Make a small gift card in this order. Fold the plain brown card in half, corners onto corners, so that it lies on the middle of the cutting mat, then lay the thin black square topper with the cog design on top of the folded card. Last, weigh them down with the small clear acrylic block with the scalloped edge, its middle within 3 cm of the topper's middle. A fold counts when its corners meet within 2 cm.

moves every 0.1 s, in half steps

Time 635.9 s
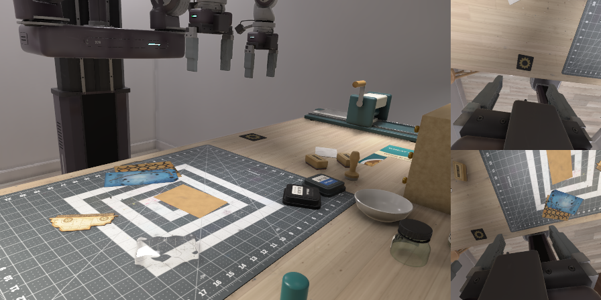C518 R492519456499600499427499432094e439417466 L529526520500600501426500432094e494411529

R497498501 L497498501
R496502494500494500500
R495510485500486500500
R494520474500478500500
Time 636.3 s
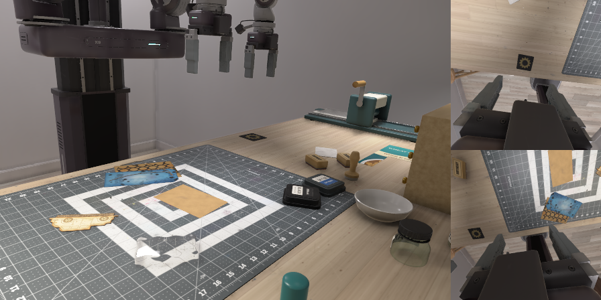C518 R492521454499600499432499427094e439418465 L529526520500600500427500432094e494411530

R493526466501470498500
R490528461501464498500
R491528459498464499500
R493528460498464499500
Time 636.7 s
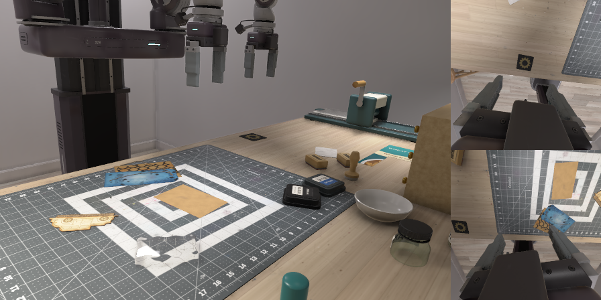C518 R491527446499600499452499412094e441421460 L529526520500600500426500432094e494411530

R493526460498464499497
R491528459500464500500
R491528459500464500496
R492530462498464499500
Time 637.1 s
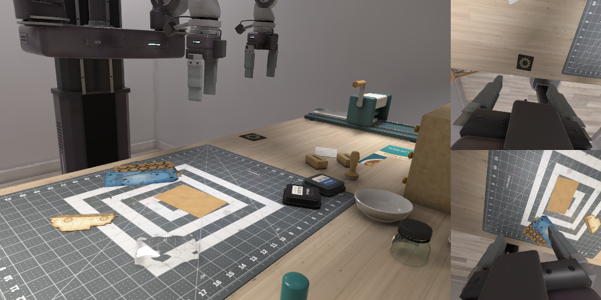C518 R490534437499600500477500403090e443426455 L529526520500600500426500432094e494411530

R492528462499464497500
R493528460499464497500
R491528459500464500500
R491528459500464500500
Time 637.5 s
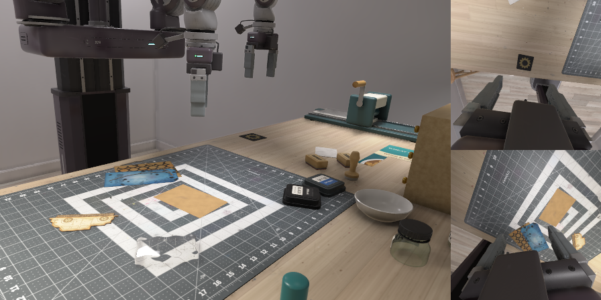C518 R488540429500600500504500400090e444431449 L529526520500600500426500432094e494411530

R491528459498464499497
R493528460498464499500
R493528460498464499500
R493528460498462499500
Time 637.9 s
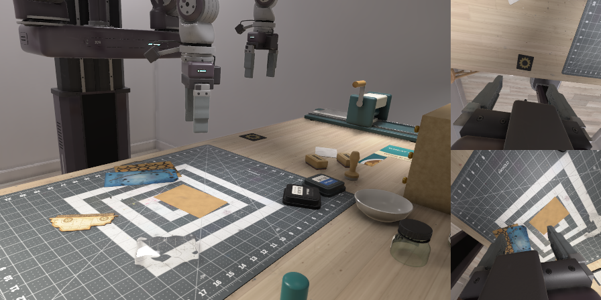C518 R487547420500600500530500405087e445436444 L529526520500600500426500432094e494411530

R492528462498464499500
R492528462501464498500
R493528460501464498500
R492528462498464499500
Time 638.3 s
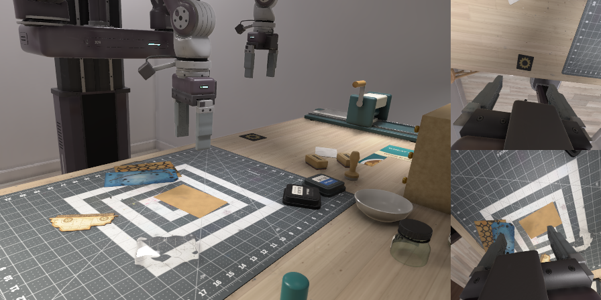C518 R486553412500600501554501416087e445443438 L529526520500600500426500432094e494411530

R493528466498464499497
R494526469498464499500
R494526474500464500500
R496532474500472500500
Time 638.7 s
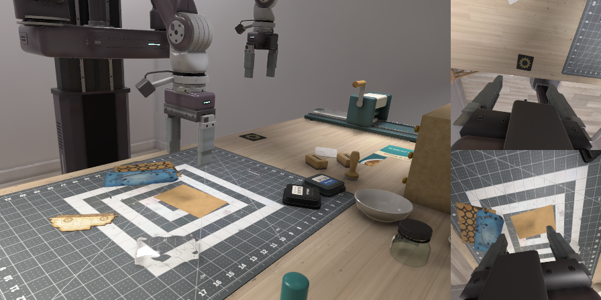C518 R485559406499600501574501433084e445449434 L529526520500600500426500432094e494411530

R494542474498482499500
R496542479
R497536488
R498522495
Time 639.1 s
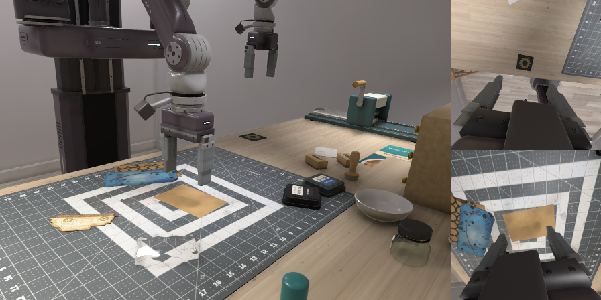C518 R485568402499600500578501437084e446458431 L529526520500600501426500432094e494411530

hold
hold
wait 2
R497498501
R496496500
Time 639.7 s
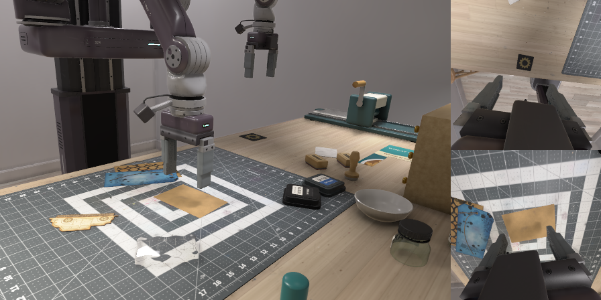C518 R485568402500600500578500437084e446459430 L529526520500600501426500432094e494411530

hold
hold
hold
R500508500501498498500
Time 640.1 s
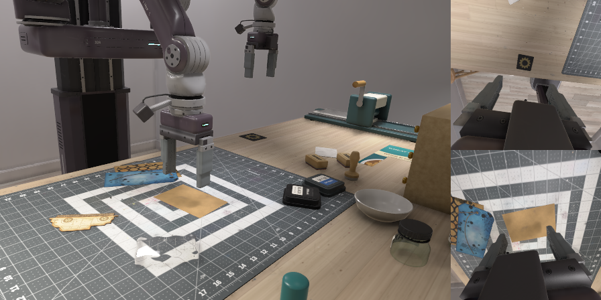C518 R484568402500600500578500437084e446459430 L529526520500600501426500432094e494411530

R503520499
R503532497500498500500
R504540495500498500500
R503534497
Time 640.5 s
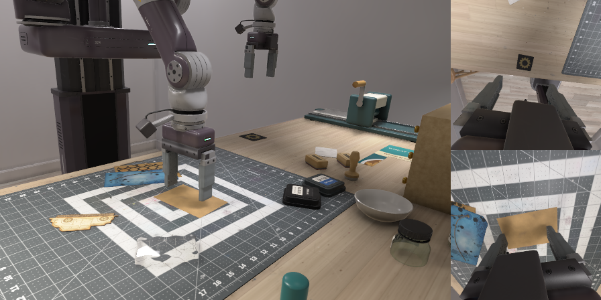C518 R485575401500600500579500438084e447465430 L529526520500600501426500432094e494411530

R501524498
R500518500
R497514501
R497510501
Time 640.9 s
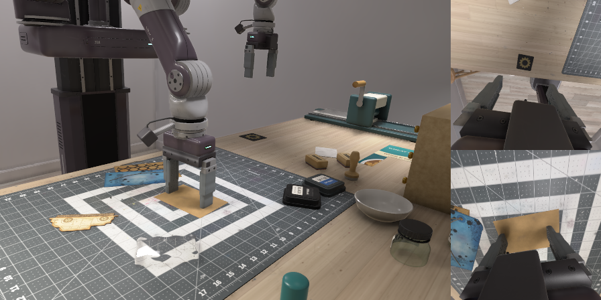C518 R486578401500600500579500438084e447469429 L529526520500600500427500432094e494410530

hold
hold
R497518501 L499498497
R497526501501500498496
R497528501
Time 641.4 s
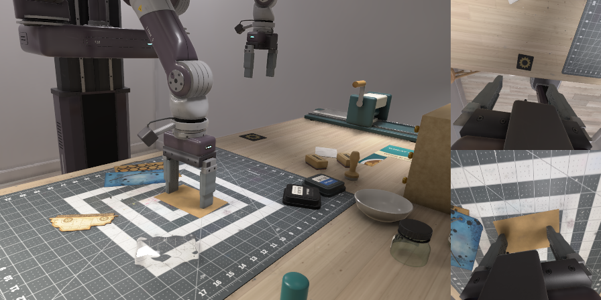C518 R486578401500600500579500438084e447470429 L529526521500600500426500432094e494411529

hold
hold
R497528501501498498494
hold
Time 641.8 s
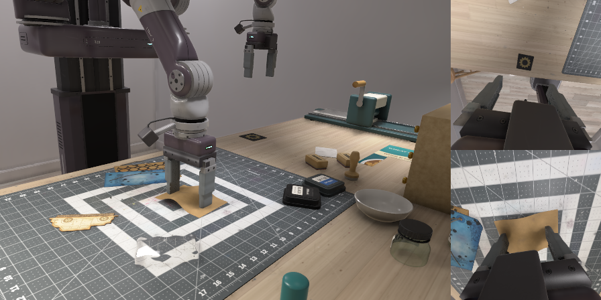C518 R486578401499600500579500438078e447471429 L529526521500600500426500432094e494411529

R497528503501500498490
hold
R495528502501500498507
hold
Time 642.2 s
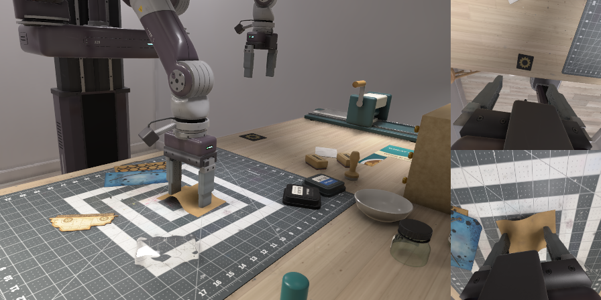C518 R487578401500600500579500438077e447471429 L529526521500600500427500432094e494411529

hold
R499500497500500500500
hold
hold
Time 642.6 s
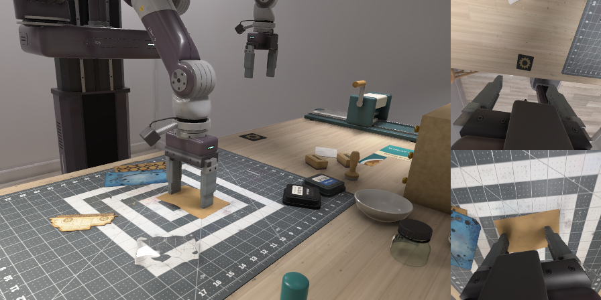C518 R487578400499600500579501439077e447471429 L529526520500600501426500432094e494411529

hold
hold
R497496503
R497490501501500498508
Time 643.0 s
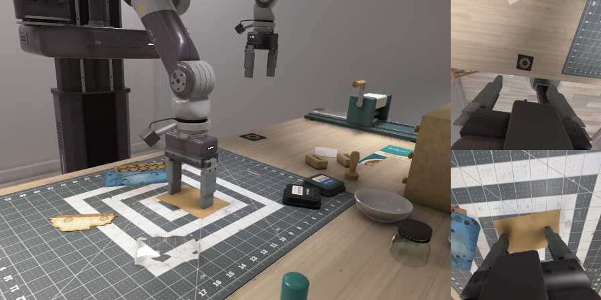C518 R487578400499600500579501438078e447470429 L529526520500600500426500432094e494410530

R499488502
R497494503
R497502503
R497508501
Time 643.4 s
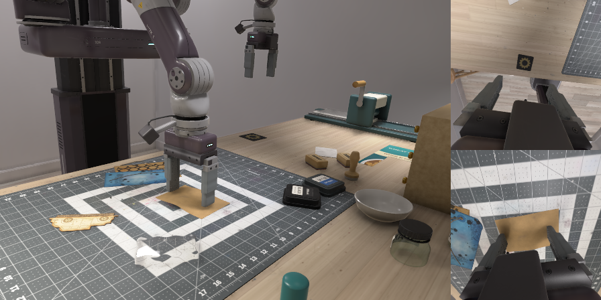C518 R487577401500600500579500438085e447469430 L529526520500600501426500432094e494410530

R498510499
R498510499
hold
hold
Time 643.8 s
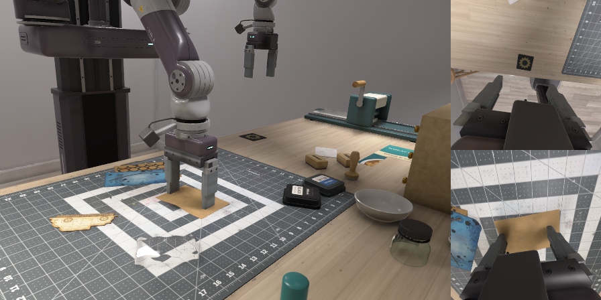C518 R487578401500600500579500438086e447470429 L529526520500600500427500432094e494410530

hold
R497520501
R497528501501500498493
R497530501
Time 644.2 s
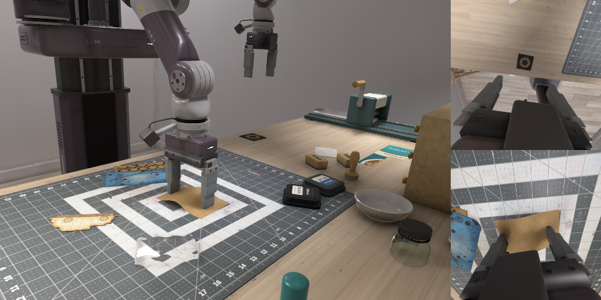C518 R487578401500600500579500438081e447471429 L529526521500600500426500432094e494411529

hold
hold
R497530501501500498496
hold
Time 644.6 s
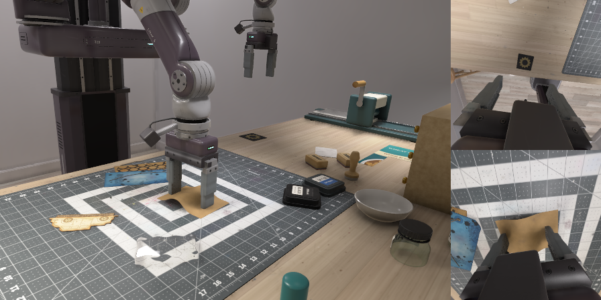C518 R487578401499600500579500438078e447472429 L529526521500600500426500432094e494411529

hold
hold
R496516500501500498494
R496504500501500498490
R498496499501500498490
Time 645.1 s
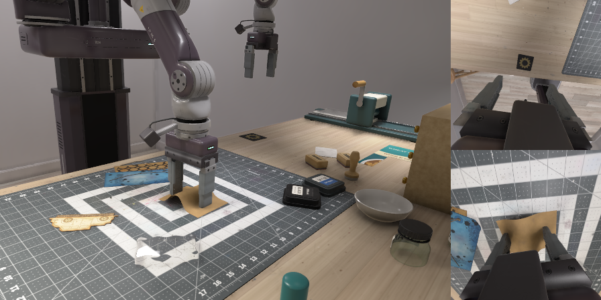C518 R487578400499600500579501438065e447471429 L530526520500600501427500432094e494411529

R498492499499500497490
R498486499492500488490
R497486501486500481490
R498486499483500478500
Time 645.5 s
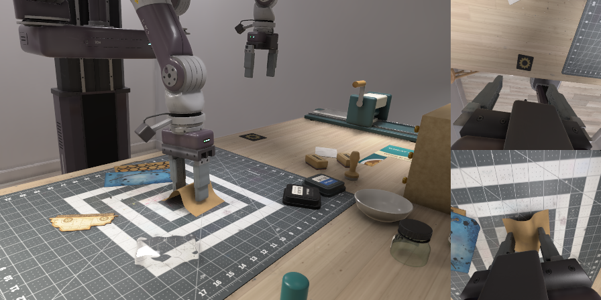C518 R487575400509599494578489439050e446465430 L529526520500600500426500432094e494410530

R498490499482500477490
R496490498482502477500
R496490500481502479490
R496488498481500479500e480492517 Le503500499
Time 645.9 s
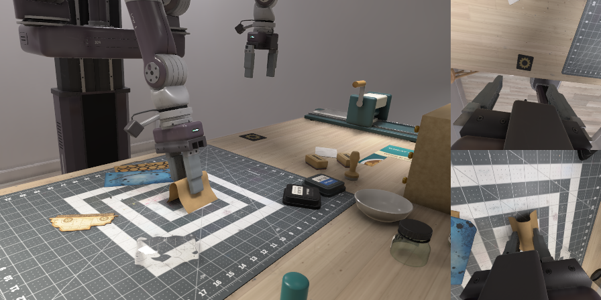C518 R487573400524595481575469441031e444459432 L529526520500600501426500432094e494411530

R499490502483500478490e462510529 Le504500500
R499488502491500485490
R497484501495500496490
R497482501500500500490
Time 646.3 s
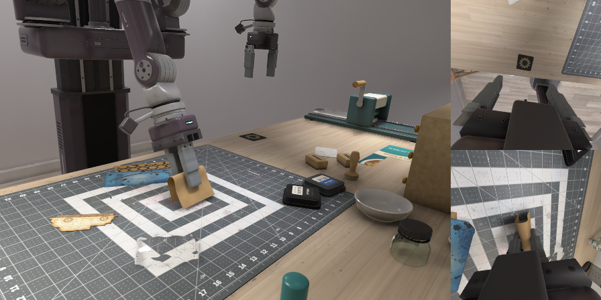C518 R487570400532591475572459444020e437459437 L529526520500600501427500432094e494410529

R497484501500500500490
R497490501500500500490
R497496501500500500491
R497498501500500500492
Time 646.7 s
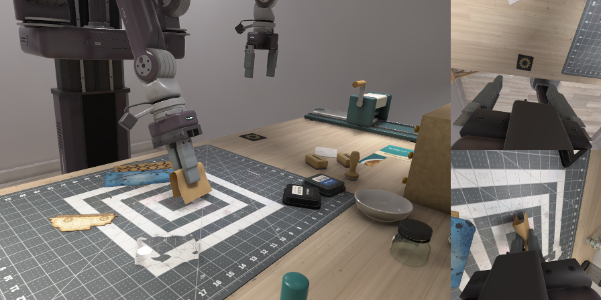C518 R487569400532591475572459443011e437457437 L529526520500600501426500432094e494410529

R497500501500500500494
R497500501500500500495
hold
hold
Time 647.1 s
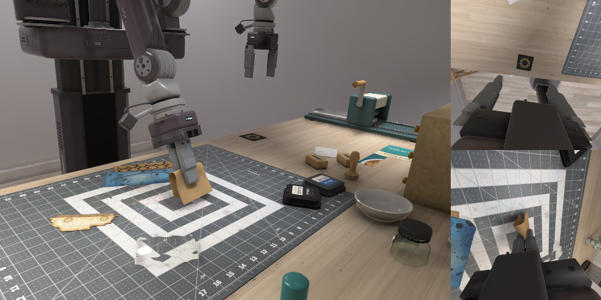C518 R487569400532591475572459443007e437457437 L529526520500600501426500432094e494410529

hold
hold
Re505498498
hold
Re506496496
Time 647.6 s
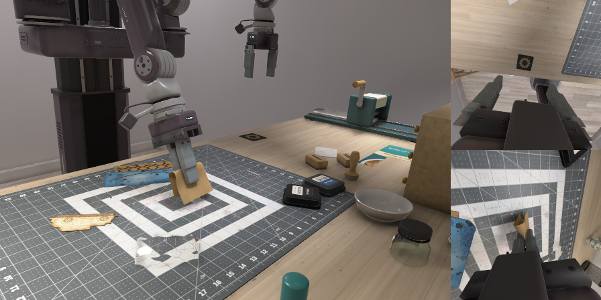C518 R487569400532591475572459443007e438457437 L529526520500600501426500432094e495410529

Re506498496
R499498502500500500500e503498497
Re509494495 Le496504500
R497498501
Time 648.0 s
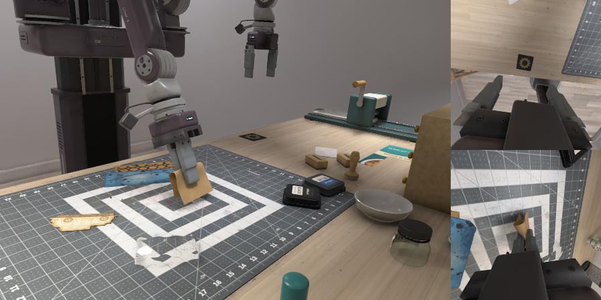C518 R487569400532591475572460443007e438456436 L529526520500600501426500432094e494410529

hold
R497498501e506496496
Re506496496
Re507496494
Re507496494
Re507496494
R497498503e509494493 Le498500499
R495500502498504499500e506496496
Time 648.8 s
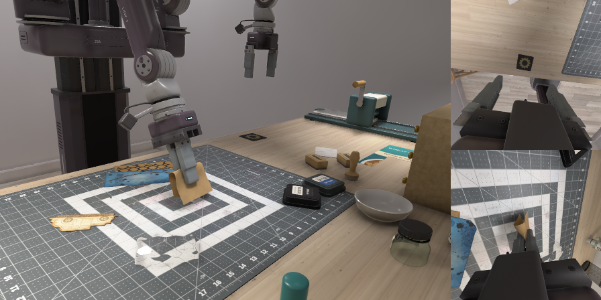C518 R487569400532591476572460443007e438456436 L529526520500600501426500432094e494411529

R496500500493510495500e495508513 Le497504501
R494500498486516492500
R493500497479524489500
R484500496475532487500e425580579
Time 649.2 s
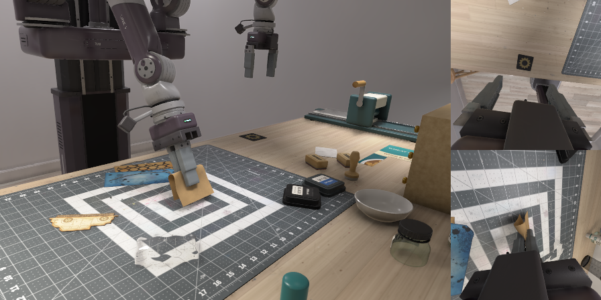C518 R487570400534589468565454440007e429466445 L529526520500600501427500432094e493411530

R483498493474534485500e469538548
R492502492476532481500e500518526
R497510492477530482500
R498510495477530482500
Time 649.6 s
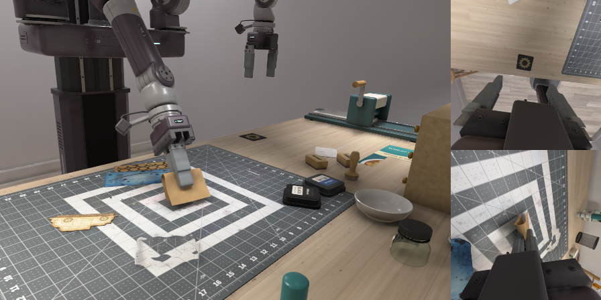C518 R485570398533577446545437437007e426473452 L529526520500600501426500432094e494410529

R493510495478528484500 L497498501
R493510495482526486500
R493510497485522489500
R494504498490514493505
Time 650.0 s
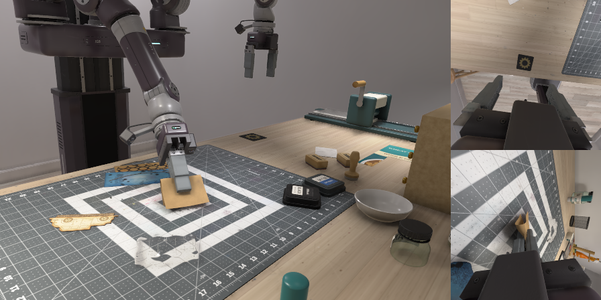C518 R484573397529566431526425439007e427480456 L529526520500600500427500432094e494410529

R497494497
R497488501499502497511
R494490508
R493492512507500503516
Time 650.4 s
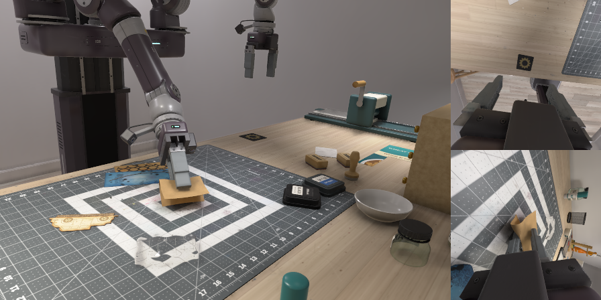C518 R484571397529564429523423440023e427480457 L529526520500600501426500432094e494410529

R492494514522500509500
R493494512533500514517
R495496513539500515500
R495496513539500515522
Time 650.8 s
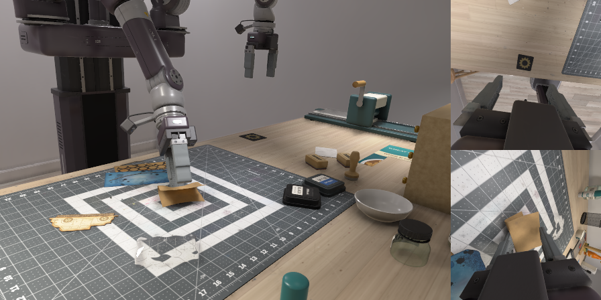C518 R483571400522579443529439426056e431470452 L529526520500600500426500432094e494410529

R495498513539500515500
R496498509530500511500
R498498504517498505500
hold
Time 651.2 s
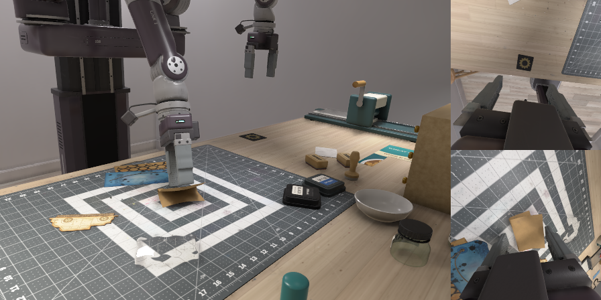C518 R483571402516591461534458416078e439460444 L529526520500600501426500432094e494410529

hold
hold
R495486502504500502500
R494476504511500505494
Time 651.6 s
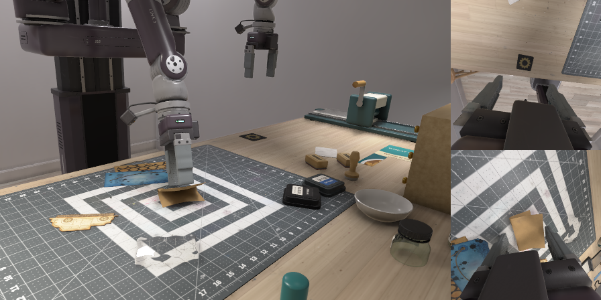C518 R482570402515591462534459415078e440459443 L529526520500600500427500432094e494410529

R490474502520500509500
R482484501528500512462
R477494499531500513500
R473504497533500514467
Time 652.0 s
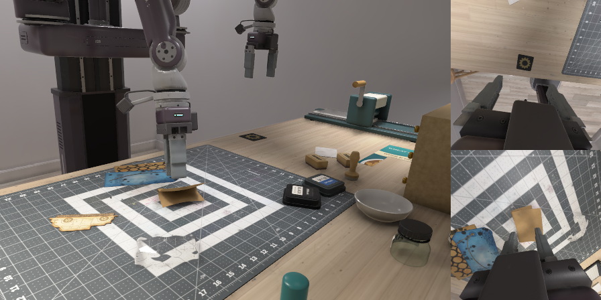C518 R479567402508597479537478410038e446449434 L529526520500600500426500432094e494410529

R476516496534500512500
R482526497531498509491
R487534501519498506500
R491538505
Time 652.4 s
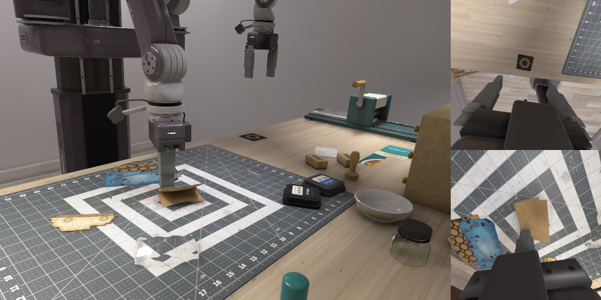C518 R475572402500600500538500408000e445456426 L529526520500600501427500432094e494410529

R494536508
R497526507
R497506501
R502478494
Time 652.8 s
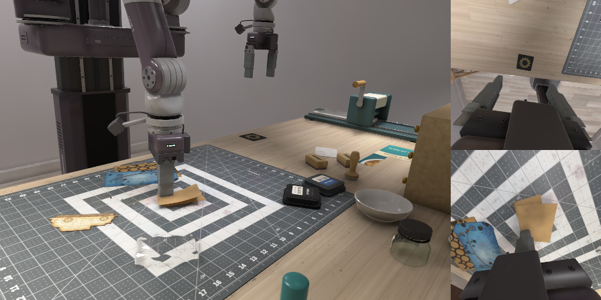C518 R474577403500600500538500407000e445460426 L529526520500600500426500432094e494410529

R512462497
R525462506
R547474518
R563490527
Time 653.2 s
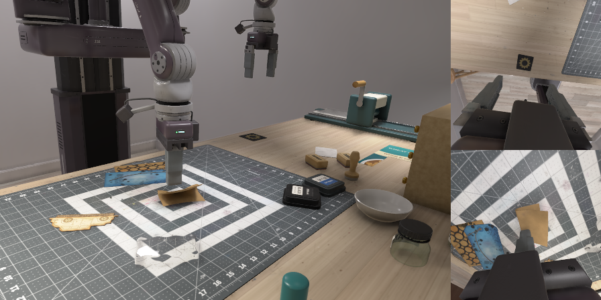C518 R480571404500600499538500408000e447456429 L529526520500600501426500432094e494410529

R551508524
R529520514
R508526508501500498500
R499528506
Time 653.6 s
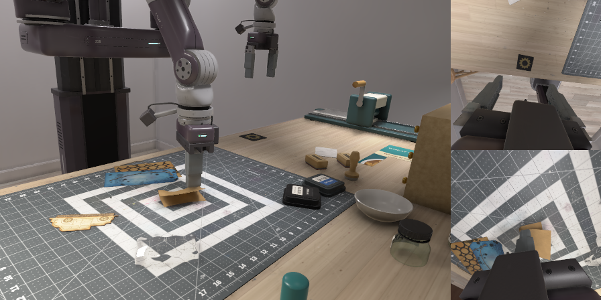C518 R488574407499600500538500407000e451462432 L530526520500600501426500432094e494410529

R495526507
R492524508
R495508502
R501480494
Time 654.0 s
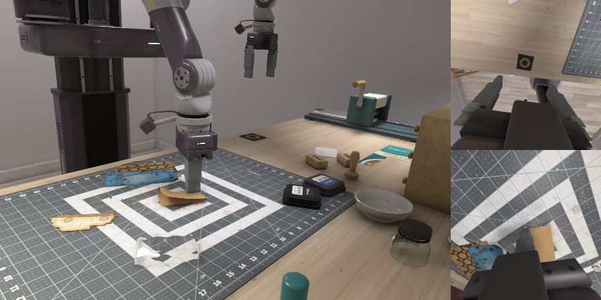C518 R487577408500600500538500407000e451464432 L529526520500600500427500432094e494410529

R508452492
R517436496
R523436501
R526448505
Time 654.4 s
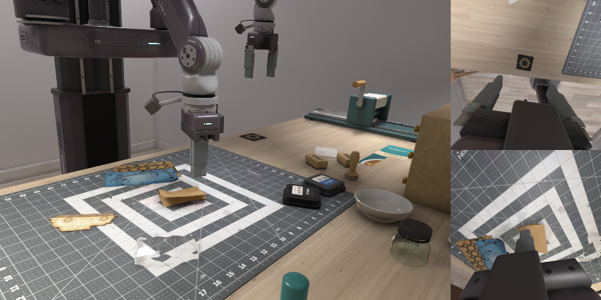C518 R491566407500600499538499408000e451456433 L529526520500600501426500432094e494410529

R518470503
hold
hold
hold
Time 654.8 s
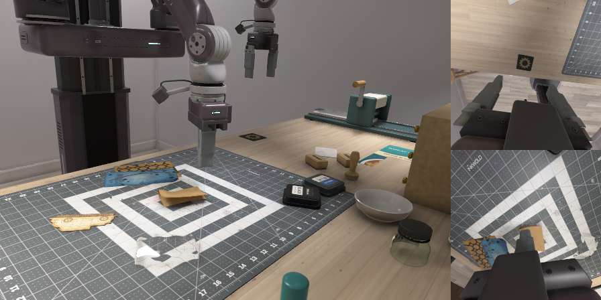C518 R494563408500600500538500407000e451455434 L529526520500600501426500432094e494410529

R491498490502502496510 L495508502
R485496474501504494517 L494524504500500500497
R475496450502506490500 L493546506
R468496432502510486515 L492566509500500500495
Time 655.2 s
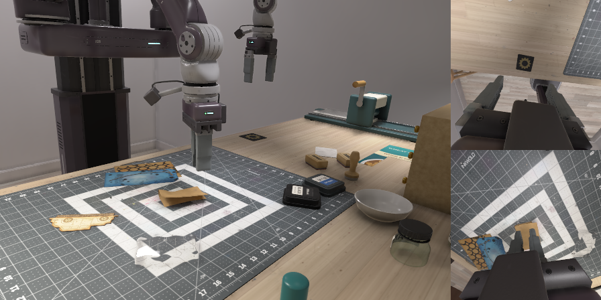C518 R491562402504600500536499407017e448454430 L529532521499600500426500432091e497414529

R461494418502512481500 L491584511
R457492412502514481514 L490594513499500497497
R456492410502514481500 L487598514
R458492410502512481515 L490596513
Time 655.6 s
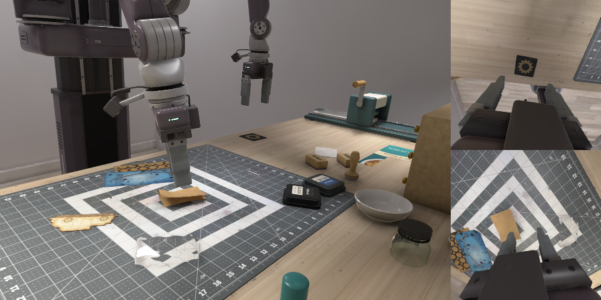C518 R483561385517598501526497404046e438454419 L527551523499600500426499432086e508427528

R458492410502512479500 L492590509
R459492413502514479512 L492578508
R458492415502514481500e468516473 L494556504e512556498
R463492423501512483505 L497534503
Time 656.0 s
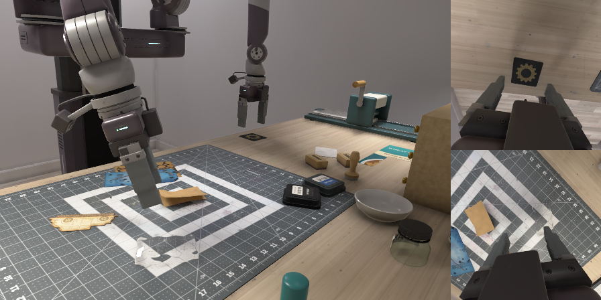C518 R475560366531595501516496401073e427458409 L527568524500600500426500432086e514442527

R470494442499508487500 L497514501
R481496464499504491500
R492498483500502496500 L499498502
hold
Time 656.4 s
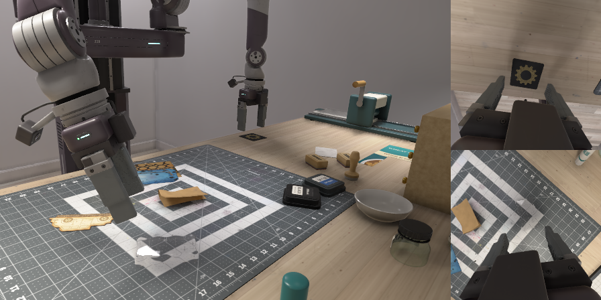C518 R470559357538593500512495401078e422462405 L526570524500600500426500432086e514444527

R499498502
hold
hold
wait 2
R498498504
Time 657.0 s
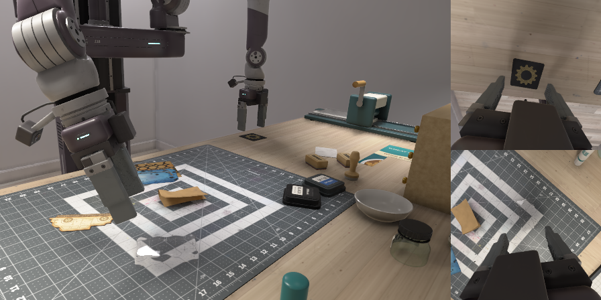C518 R470559357538593500512495401078e422462405 L526570524500600500426500432086e514444527

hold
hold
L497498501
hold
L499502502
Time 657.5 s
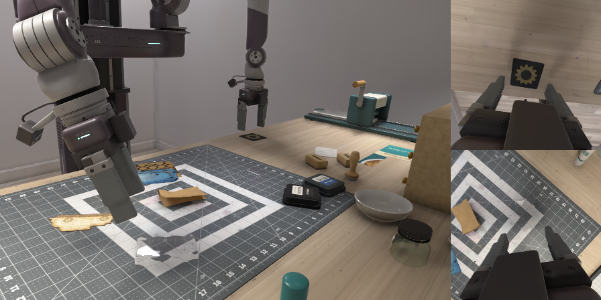C518 R470559357538593500512495401078e422462406 L526570524500600500426500432086e514444527

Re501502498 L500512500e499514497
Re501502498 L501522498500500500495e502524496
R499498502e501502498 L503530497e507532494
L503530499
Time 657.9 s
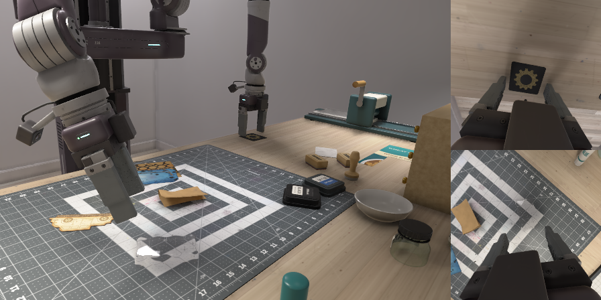C518 R471559357538592500512495401078e422462405 L527575524500600500426500432081e515449527

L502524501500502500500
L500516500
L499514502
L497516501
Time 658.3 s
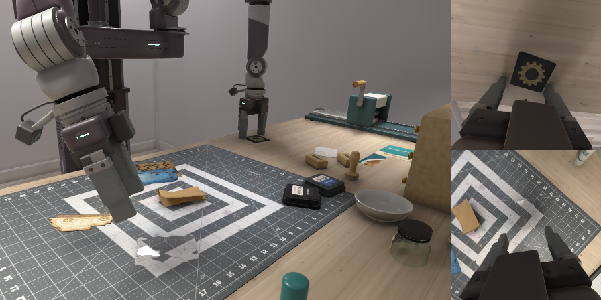C518 R470559357538592500512495401078e422462405 L527577524500600500426500433081e516452526

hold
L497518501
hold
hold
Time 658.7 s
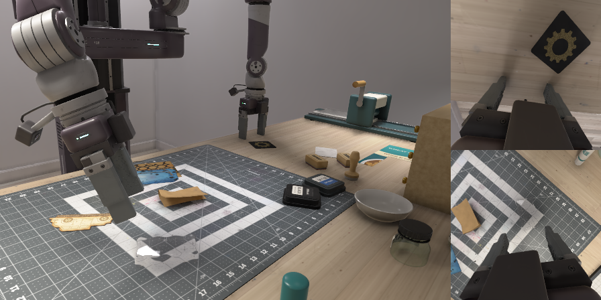C518 R470559357538592500512495401078e422462405 L527577524500600500426500433081e516452526

L498504499
L499492497500502500500
Re501498498 L503480484500512500500e478486491
L506472470500522500500
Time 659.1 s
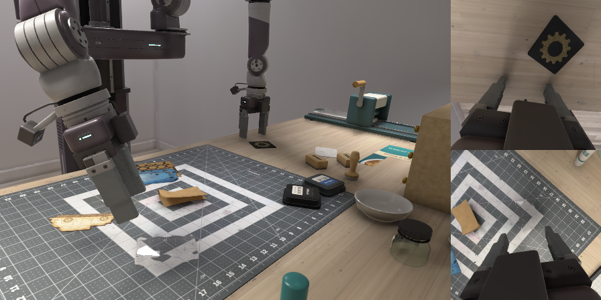C518 R471559357538593500512495401078e422462405 L528575521500600500422500437081e514450525

L510476456500532500500
L514486452498536499500
L516492448498538499500
L515494450500536500500
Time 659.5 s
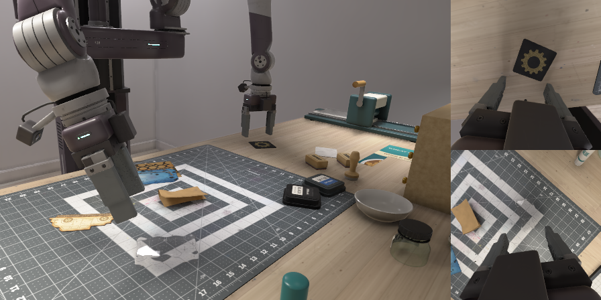C518 R471559357538593500512495401078e422462405 L531572511500600500409500459081e512448519

L512500455500534500500
L509506463498528499500
L505516478498516499500
L501522494
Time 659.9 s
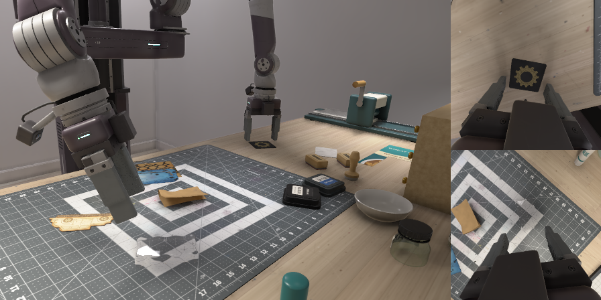C518 R471559357538593500512495401078e422462405 L533574505500600500403500475081e512451514

L499522502
L499516502
L499508502
hold
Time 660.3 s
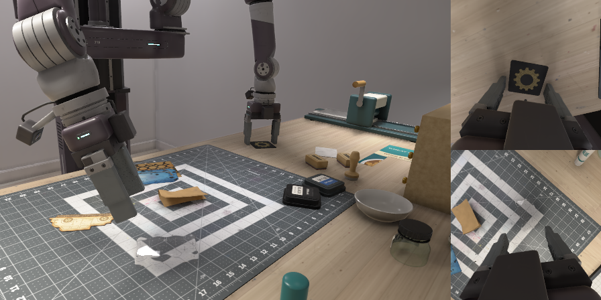C518 R470559357538592500512495401078e422462405 L533577505500600500403500475081e513454514

hold
L497502501500500500497
L497500501
L497498501500500500497
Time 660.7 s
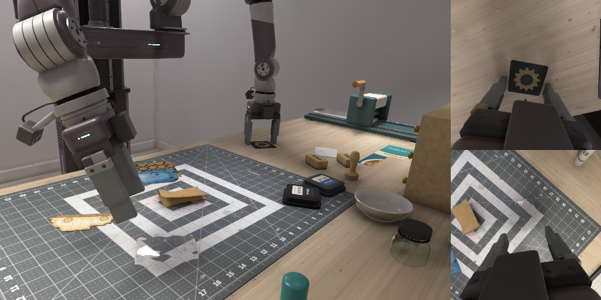C518 R471559357538593500512495401078e422462405 L533577505500600500403500475075e513454513

hold
L499498502500500500497
hold
L499498502500500500497
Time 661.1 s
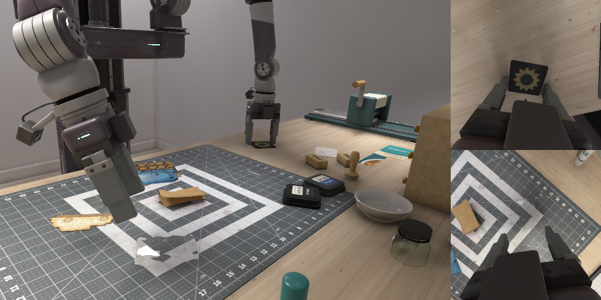C518 R471559357538593500512495401078e422462405 L533577505500600500403500475070e513454513

hold
L497500501498500499497
hold
L497498501500500500497
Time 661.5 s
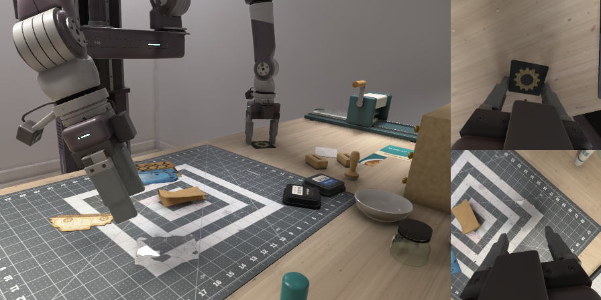C518 R471559357538593500512495401078e422462405 L533577505500600500403500475070e513454514

L499498502500500500497
L500492500500500500497
L499482502500500500497
L500468500500500500497
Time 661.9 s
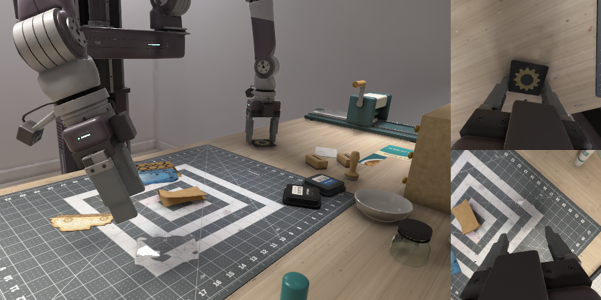C518 R471559357538593500512495401078e422462405 L533574505500600500403500475069e513452514

L499460502500500500497
L500464500500500500497
L499476502500500500497
L499488502500500500497
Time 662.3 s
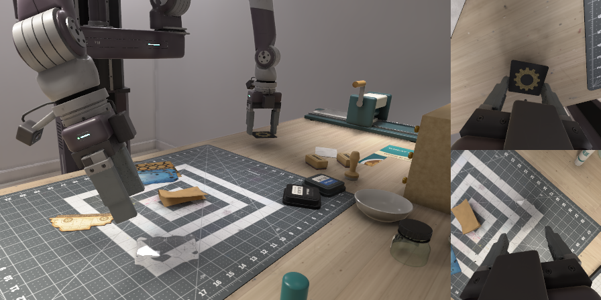C518 R471559357538593500512495401078e422462405 L533568505500600500403500475069e511446515

L499494502500500500497
L497498501500500500497
L497498501500500500497
L498498499500500500497
L493494491500500500497
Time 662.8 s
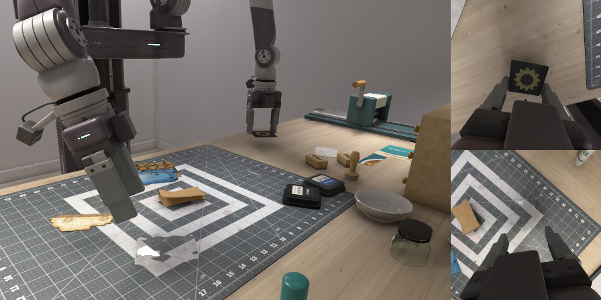C518 R471559357538593500512495401078e422462405 L533568505500600500403500475069e511446515

L486488477500498500497
L476480455
L466472431498498499500
L456472414496496500500
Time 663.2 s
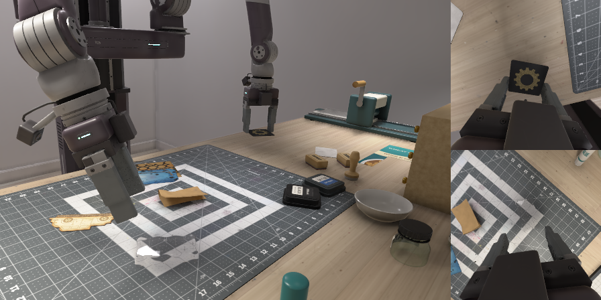C518 R471559357538593500512495401078e422462405 L529564496501600500404501473069e506443508

L448476406496494500500
L446482401
L446488401497496501500
L447494399497494501500
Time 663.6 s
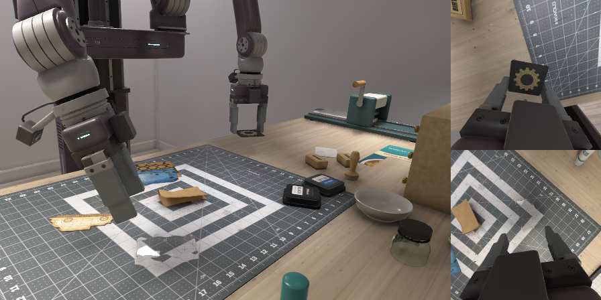C518 R471559357538593500512495401078e422462405 L518561475501600499405501470069e497440497

L448498402496494500500
L447498399496496500500
L447498399496496500500
L447498399497496501500
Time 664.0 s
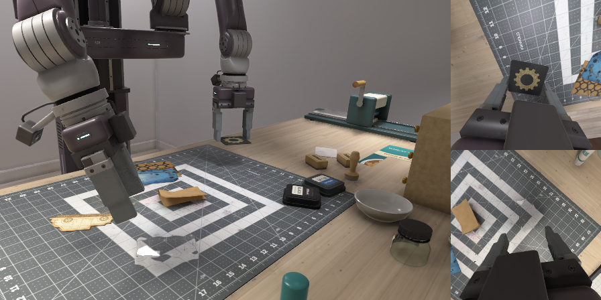C518 R470559357538593500512495401078e422462405 L507560454502600498406501466069e487443486

L449500400496496500500
L449500400496494500500
L448500402
L446500401496496500500
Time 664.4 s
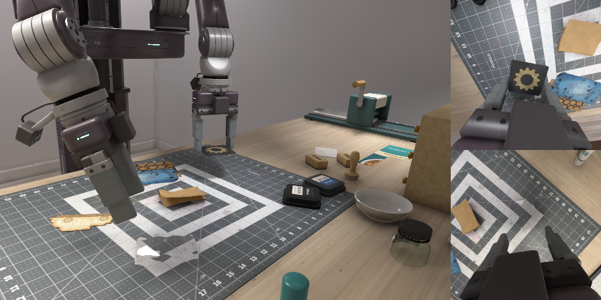C518 R470559357538592500512495401078e422462405 L497560433503600497407501463069e479450476

L446504401496494500500
L450508407
L455516416496496500500
L461528427496496500500
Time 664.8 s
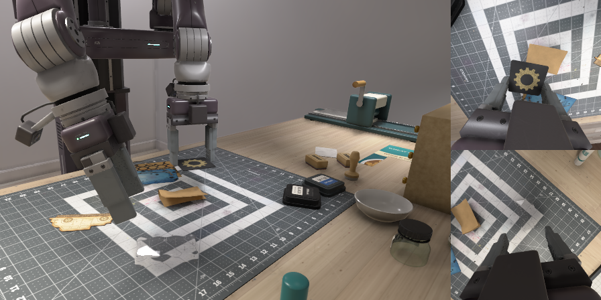C518 R470560357538592500512495401078e422462405 L486562413503600496408501460069e472461468

L469536439
L480536461497498501500
L489534480
L496530494497500501497
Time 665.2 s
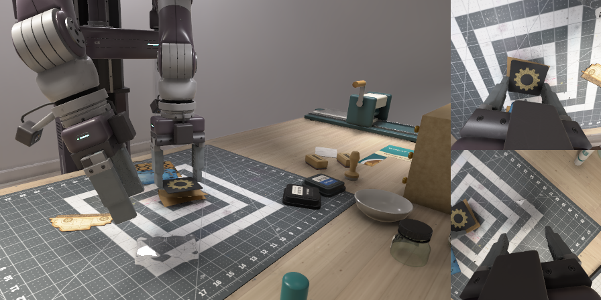C518 R470560357538592500512495401078e422461405 L481570404503600495409501458069e468476465

L499524502497500501497
L501512503497500501497
L501502503498500499500
hold
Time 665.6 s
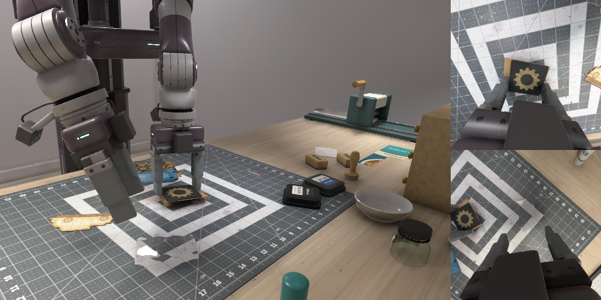C518 R470559357538592500512495401078e422462405 L481573403502600494409500458069e469479465

hold
hold
hold
L501500503500500500513
hold
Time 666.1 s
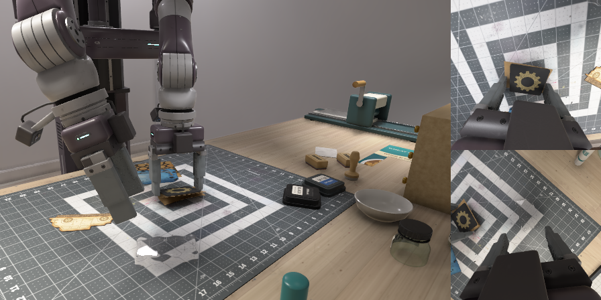C518 R470559357538592500512495401078e422462405 L481573403502600494409500458082e469479465

hold
L500498504
hold
hold
hold
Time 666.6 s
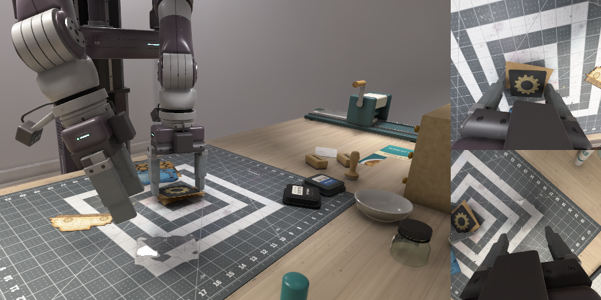C518 R470559357538592500512495401078e422462405 L481573403503600494409500458083e469479465

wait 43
L500494504
L501488503
L499478502
L499468502
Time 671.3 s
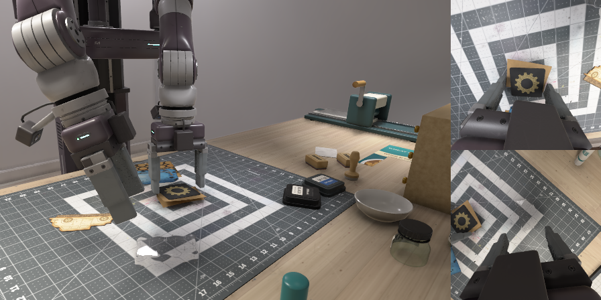C518 R470560357538592500512495401078e422462405 L482571403503600494409500458082e469477465

L498466504
L500472504
L501482503
hold
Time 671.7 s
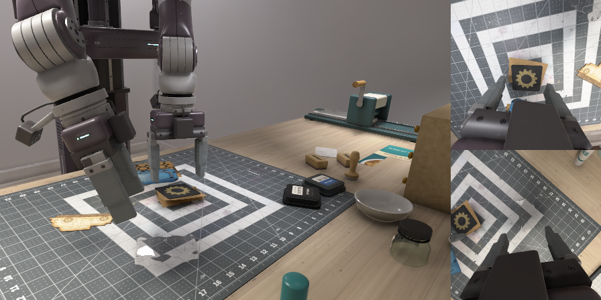C518 R470559357538592500512495401078e422462405 L482566403503600494409500458082e469472465

hold
L498498504
hold
R504502502 L501496509
R513512501499502497500 L507492520500498500500
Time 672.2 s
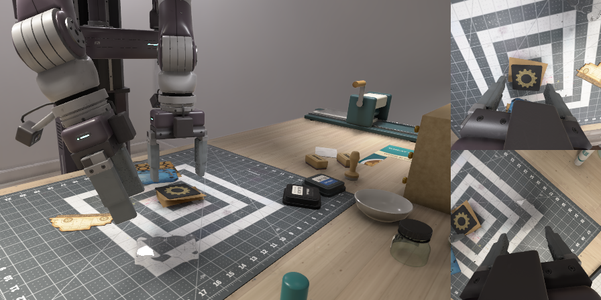C518 R471560357538592500512495401078e422462405 L481566404503600494409500458082e469471465

R524528499501504494495 L514486539500496500500
R536544496500504489500 L520478561502496501500
R538550497499504491500 L526472583504494502500
R533546499501504494500 L532466598504492502500
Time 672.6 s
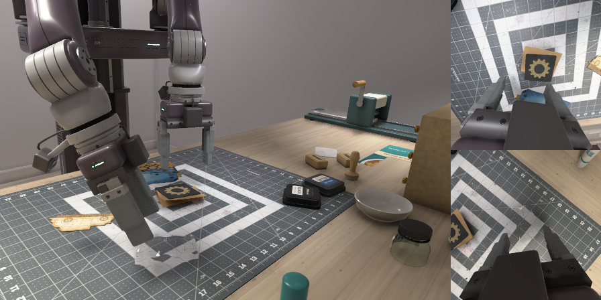C518 R477568356543590500509495401073e424475406 L485562415502600495410500455082e471459469

R525538502 L535462608504492502500
R518530503e499580517 L536462611506492502500
R512520503e497564516 L536464611506492502500e525440554
R505510504498500499500e498536510 L536464611506492502500
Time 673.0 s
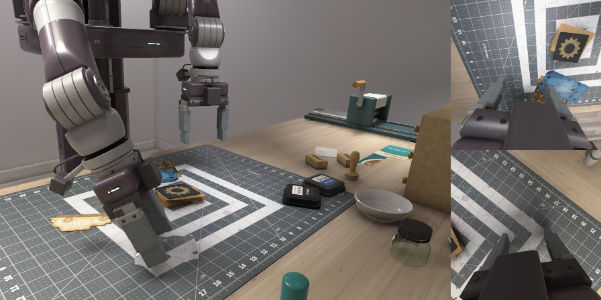C518 R481575356544590500508496400073e424490409 L493555437501600497413499450082e477443479

L534468605506492502500
L530470593504494500500
R499496502 L523476575504494500500
L515482552
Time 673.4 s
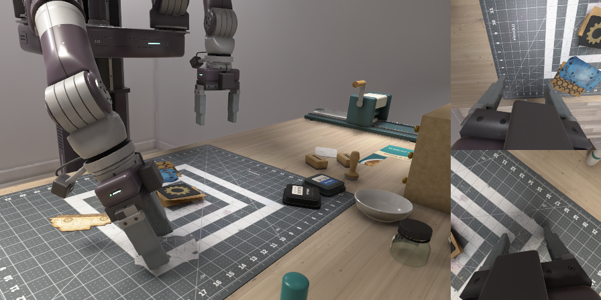C518 R481576356544590499508495400073e424491409 L499549456500600499416500446082e481433489

L509490530
hold
hold
hold
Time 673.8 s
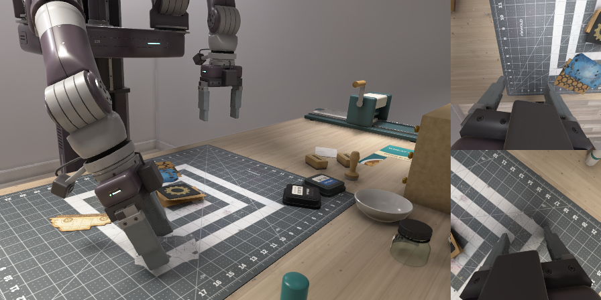C518 R481576356544590499508495400073e424491409 L500548459500600500416500446082e482432491

hold
hold
R498496506
hold
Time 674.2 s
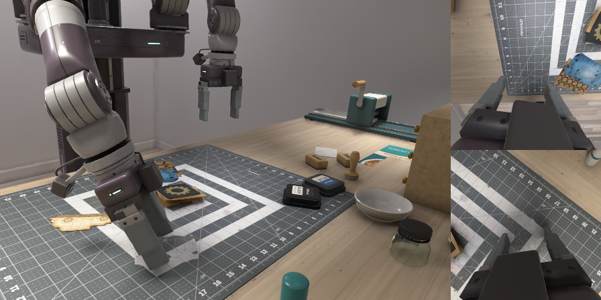C518 R481576356544590499508495400073e424491409 L500548459500600500416500446082e482432491

R498496506
hold
hold
R499496506500500500483
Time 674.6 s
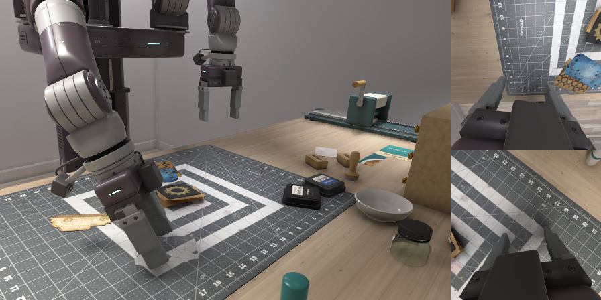C518 R481576356544590499508495400072e424489409 L500548459500600500416500446082e482432491

R499496508500500500469
hold
R498496506
R498490506
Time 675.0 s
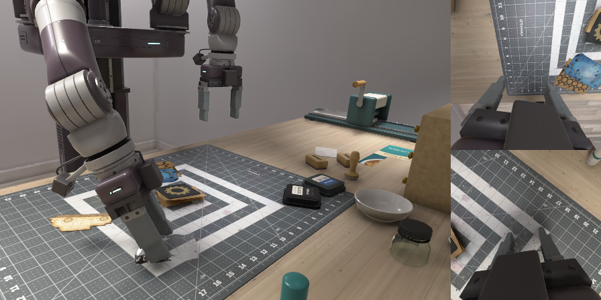C518 R481575357544590499508495400052e425488409 L500548459500600500416500446082e482432491

R497480507
R498466510
R497458512
R496462514
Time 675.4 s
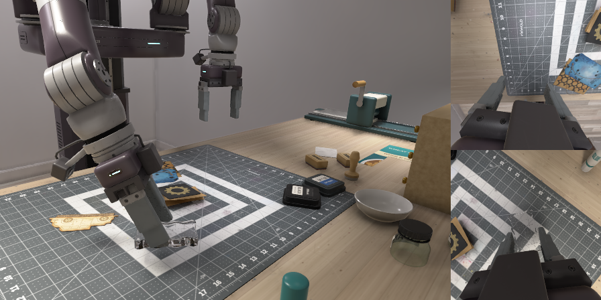C518 R481569358544590499508495400052e426478407 L500548459500600500416500446082e482432491

R495474511
R498486506
R498494504
hold
hold
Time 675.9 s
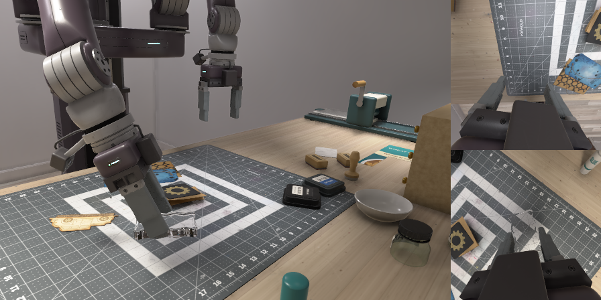C518 R481567359544590499508495400052e426473407 L500548459500600500416500446082e482432491

hold
hold
hold
R502498501
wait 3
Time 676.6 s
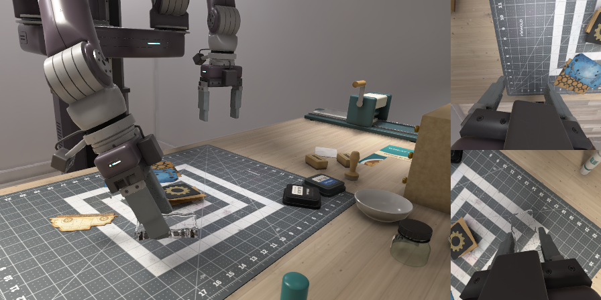C518 R481567359544590499508495400052e426473407 L500548459500600500416500446082e482432491

R497496516500498500500
R497496533502494501500
R498494560503488503500
R499492584505482504500
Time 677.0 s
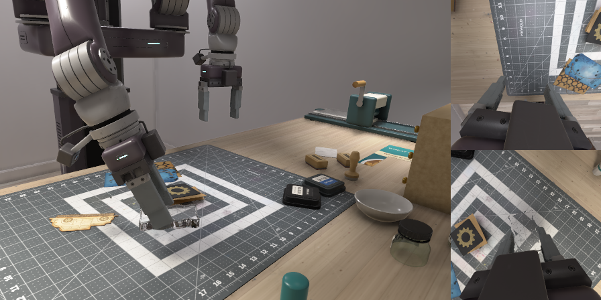C518 R481567367543590503514496401052e427468408 L500548459500600500416500446082e482432491

R499492600507478505500
R499494606509476504500
R497494610511474505500
R498494608508474506500
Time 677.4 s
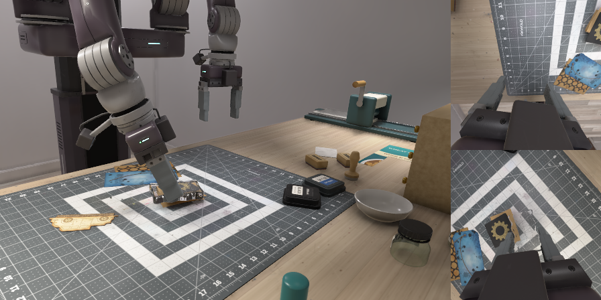C518 R481566388539591515531503405052e431458413 L500548459500600500416500446082e482432491

R500500593508478506500
R498510575507482503500
R498522547506490502500
R500528522502496501500
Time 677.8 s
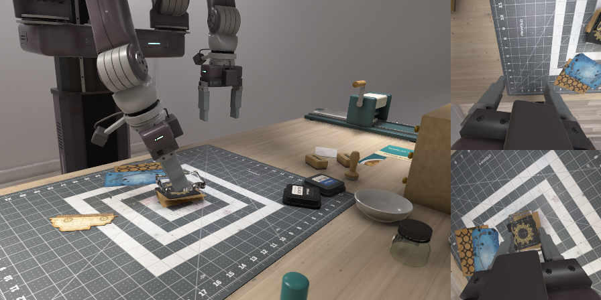C518 R481569401534591522540507409052e435457417 L500548459500600500416500446082e482432491

R499526508
R499518502
R497508501
hold
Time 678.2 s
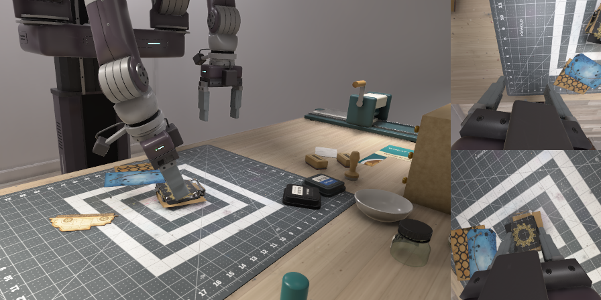C518 R481573402534591522541507409052e436461417 L500548459500600500416500446082e482432491

hold
hold
R499498502500500500510
hold
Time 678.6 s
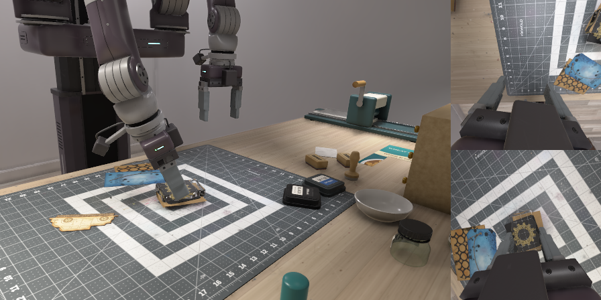C518 R481573402534591522541507409062e436461417 L500548459500600500416500446082e482432491

hold
hold
R499496502500500500514
R499486502
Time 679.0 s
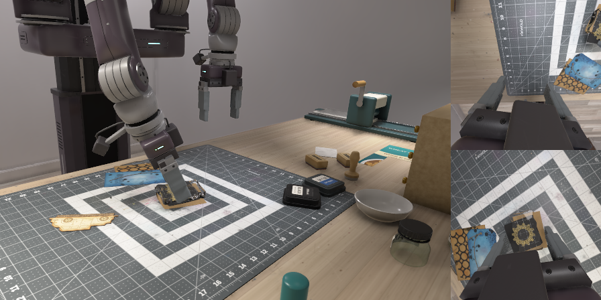C518 R481572402534591523541507409076e436460417 L500548459500600500416500446082e482432491

R499472502
R493458506
R488446512
R475434524
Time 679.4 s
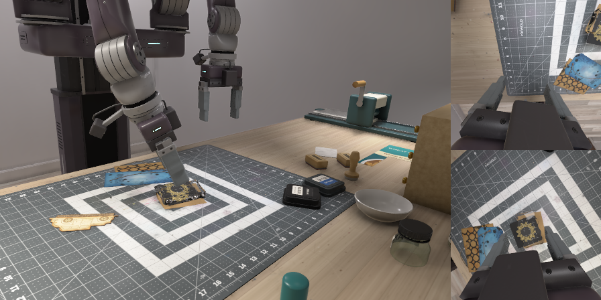C518 R479563403534591522541507409076e435453418 L500548459500600500416500446082e482432491

R463426532
R454422537
R456428538
R468446530
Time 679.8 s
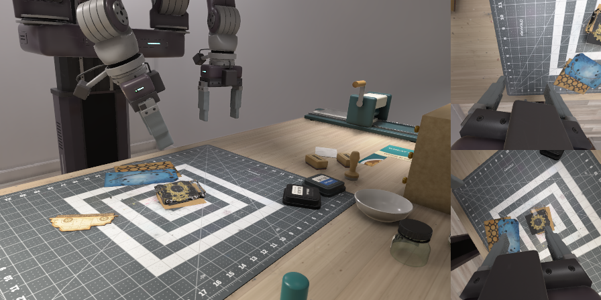C518 R471548410535591522540506409076e429435422 L500548459500600500416500446082e482432491

R481466520
R492484509
R496494505
L499498502
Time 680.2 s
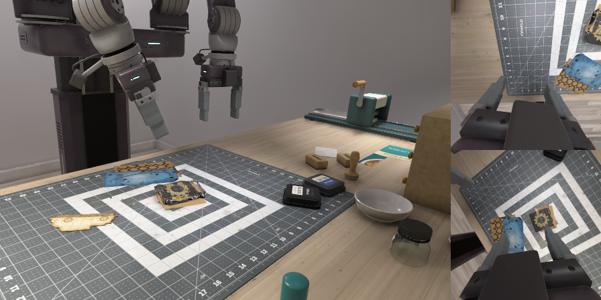C518 R469545411534591522541507409076e427431424 L500548459500600500416500446082e482432491

hold
hold
hold
hold
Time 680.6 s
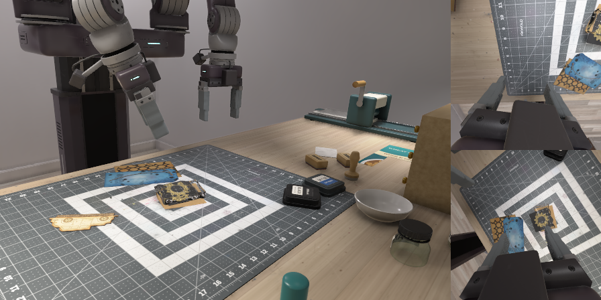C518 R469545411534591523541507409076e427431424 L500548459500600500416500446082e482432491

hold
hold
hold
hold
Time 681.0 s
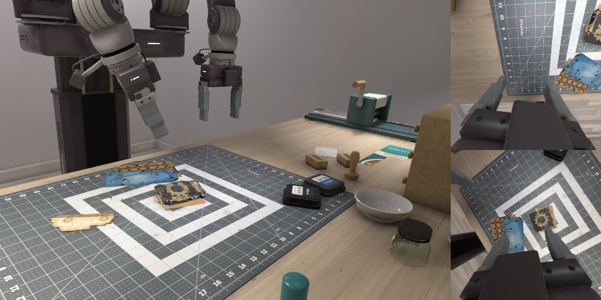C518 R469545411534591523541507409076e427431424 L500548459500600500416500446082e482432491

done
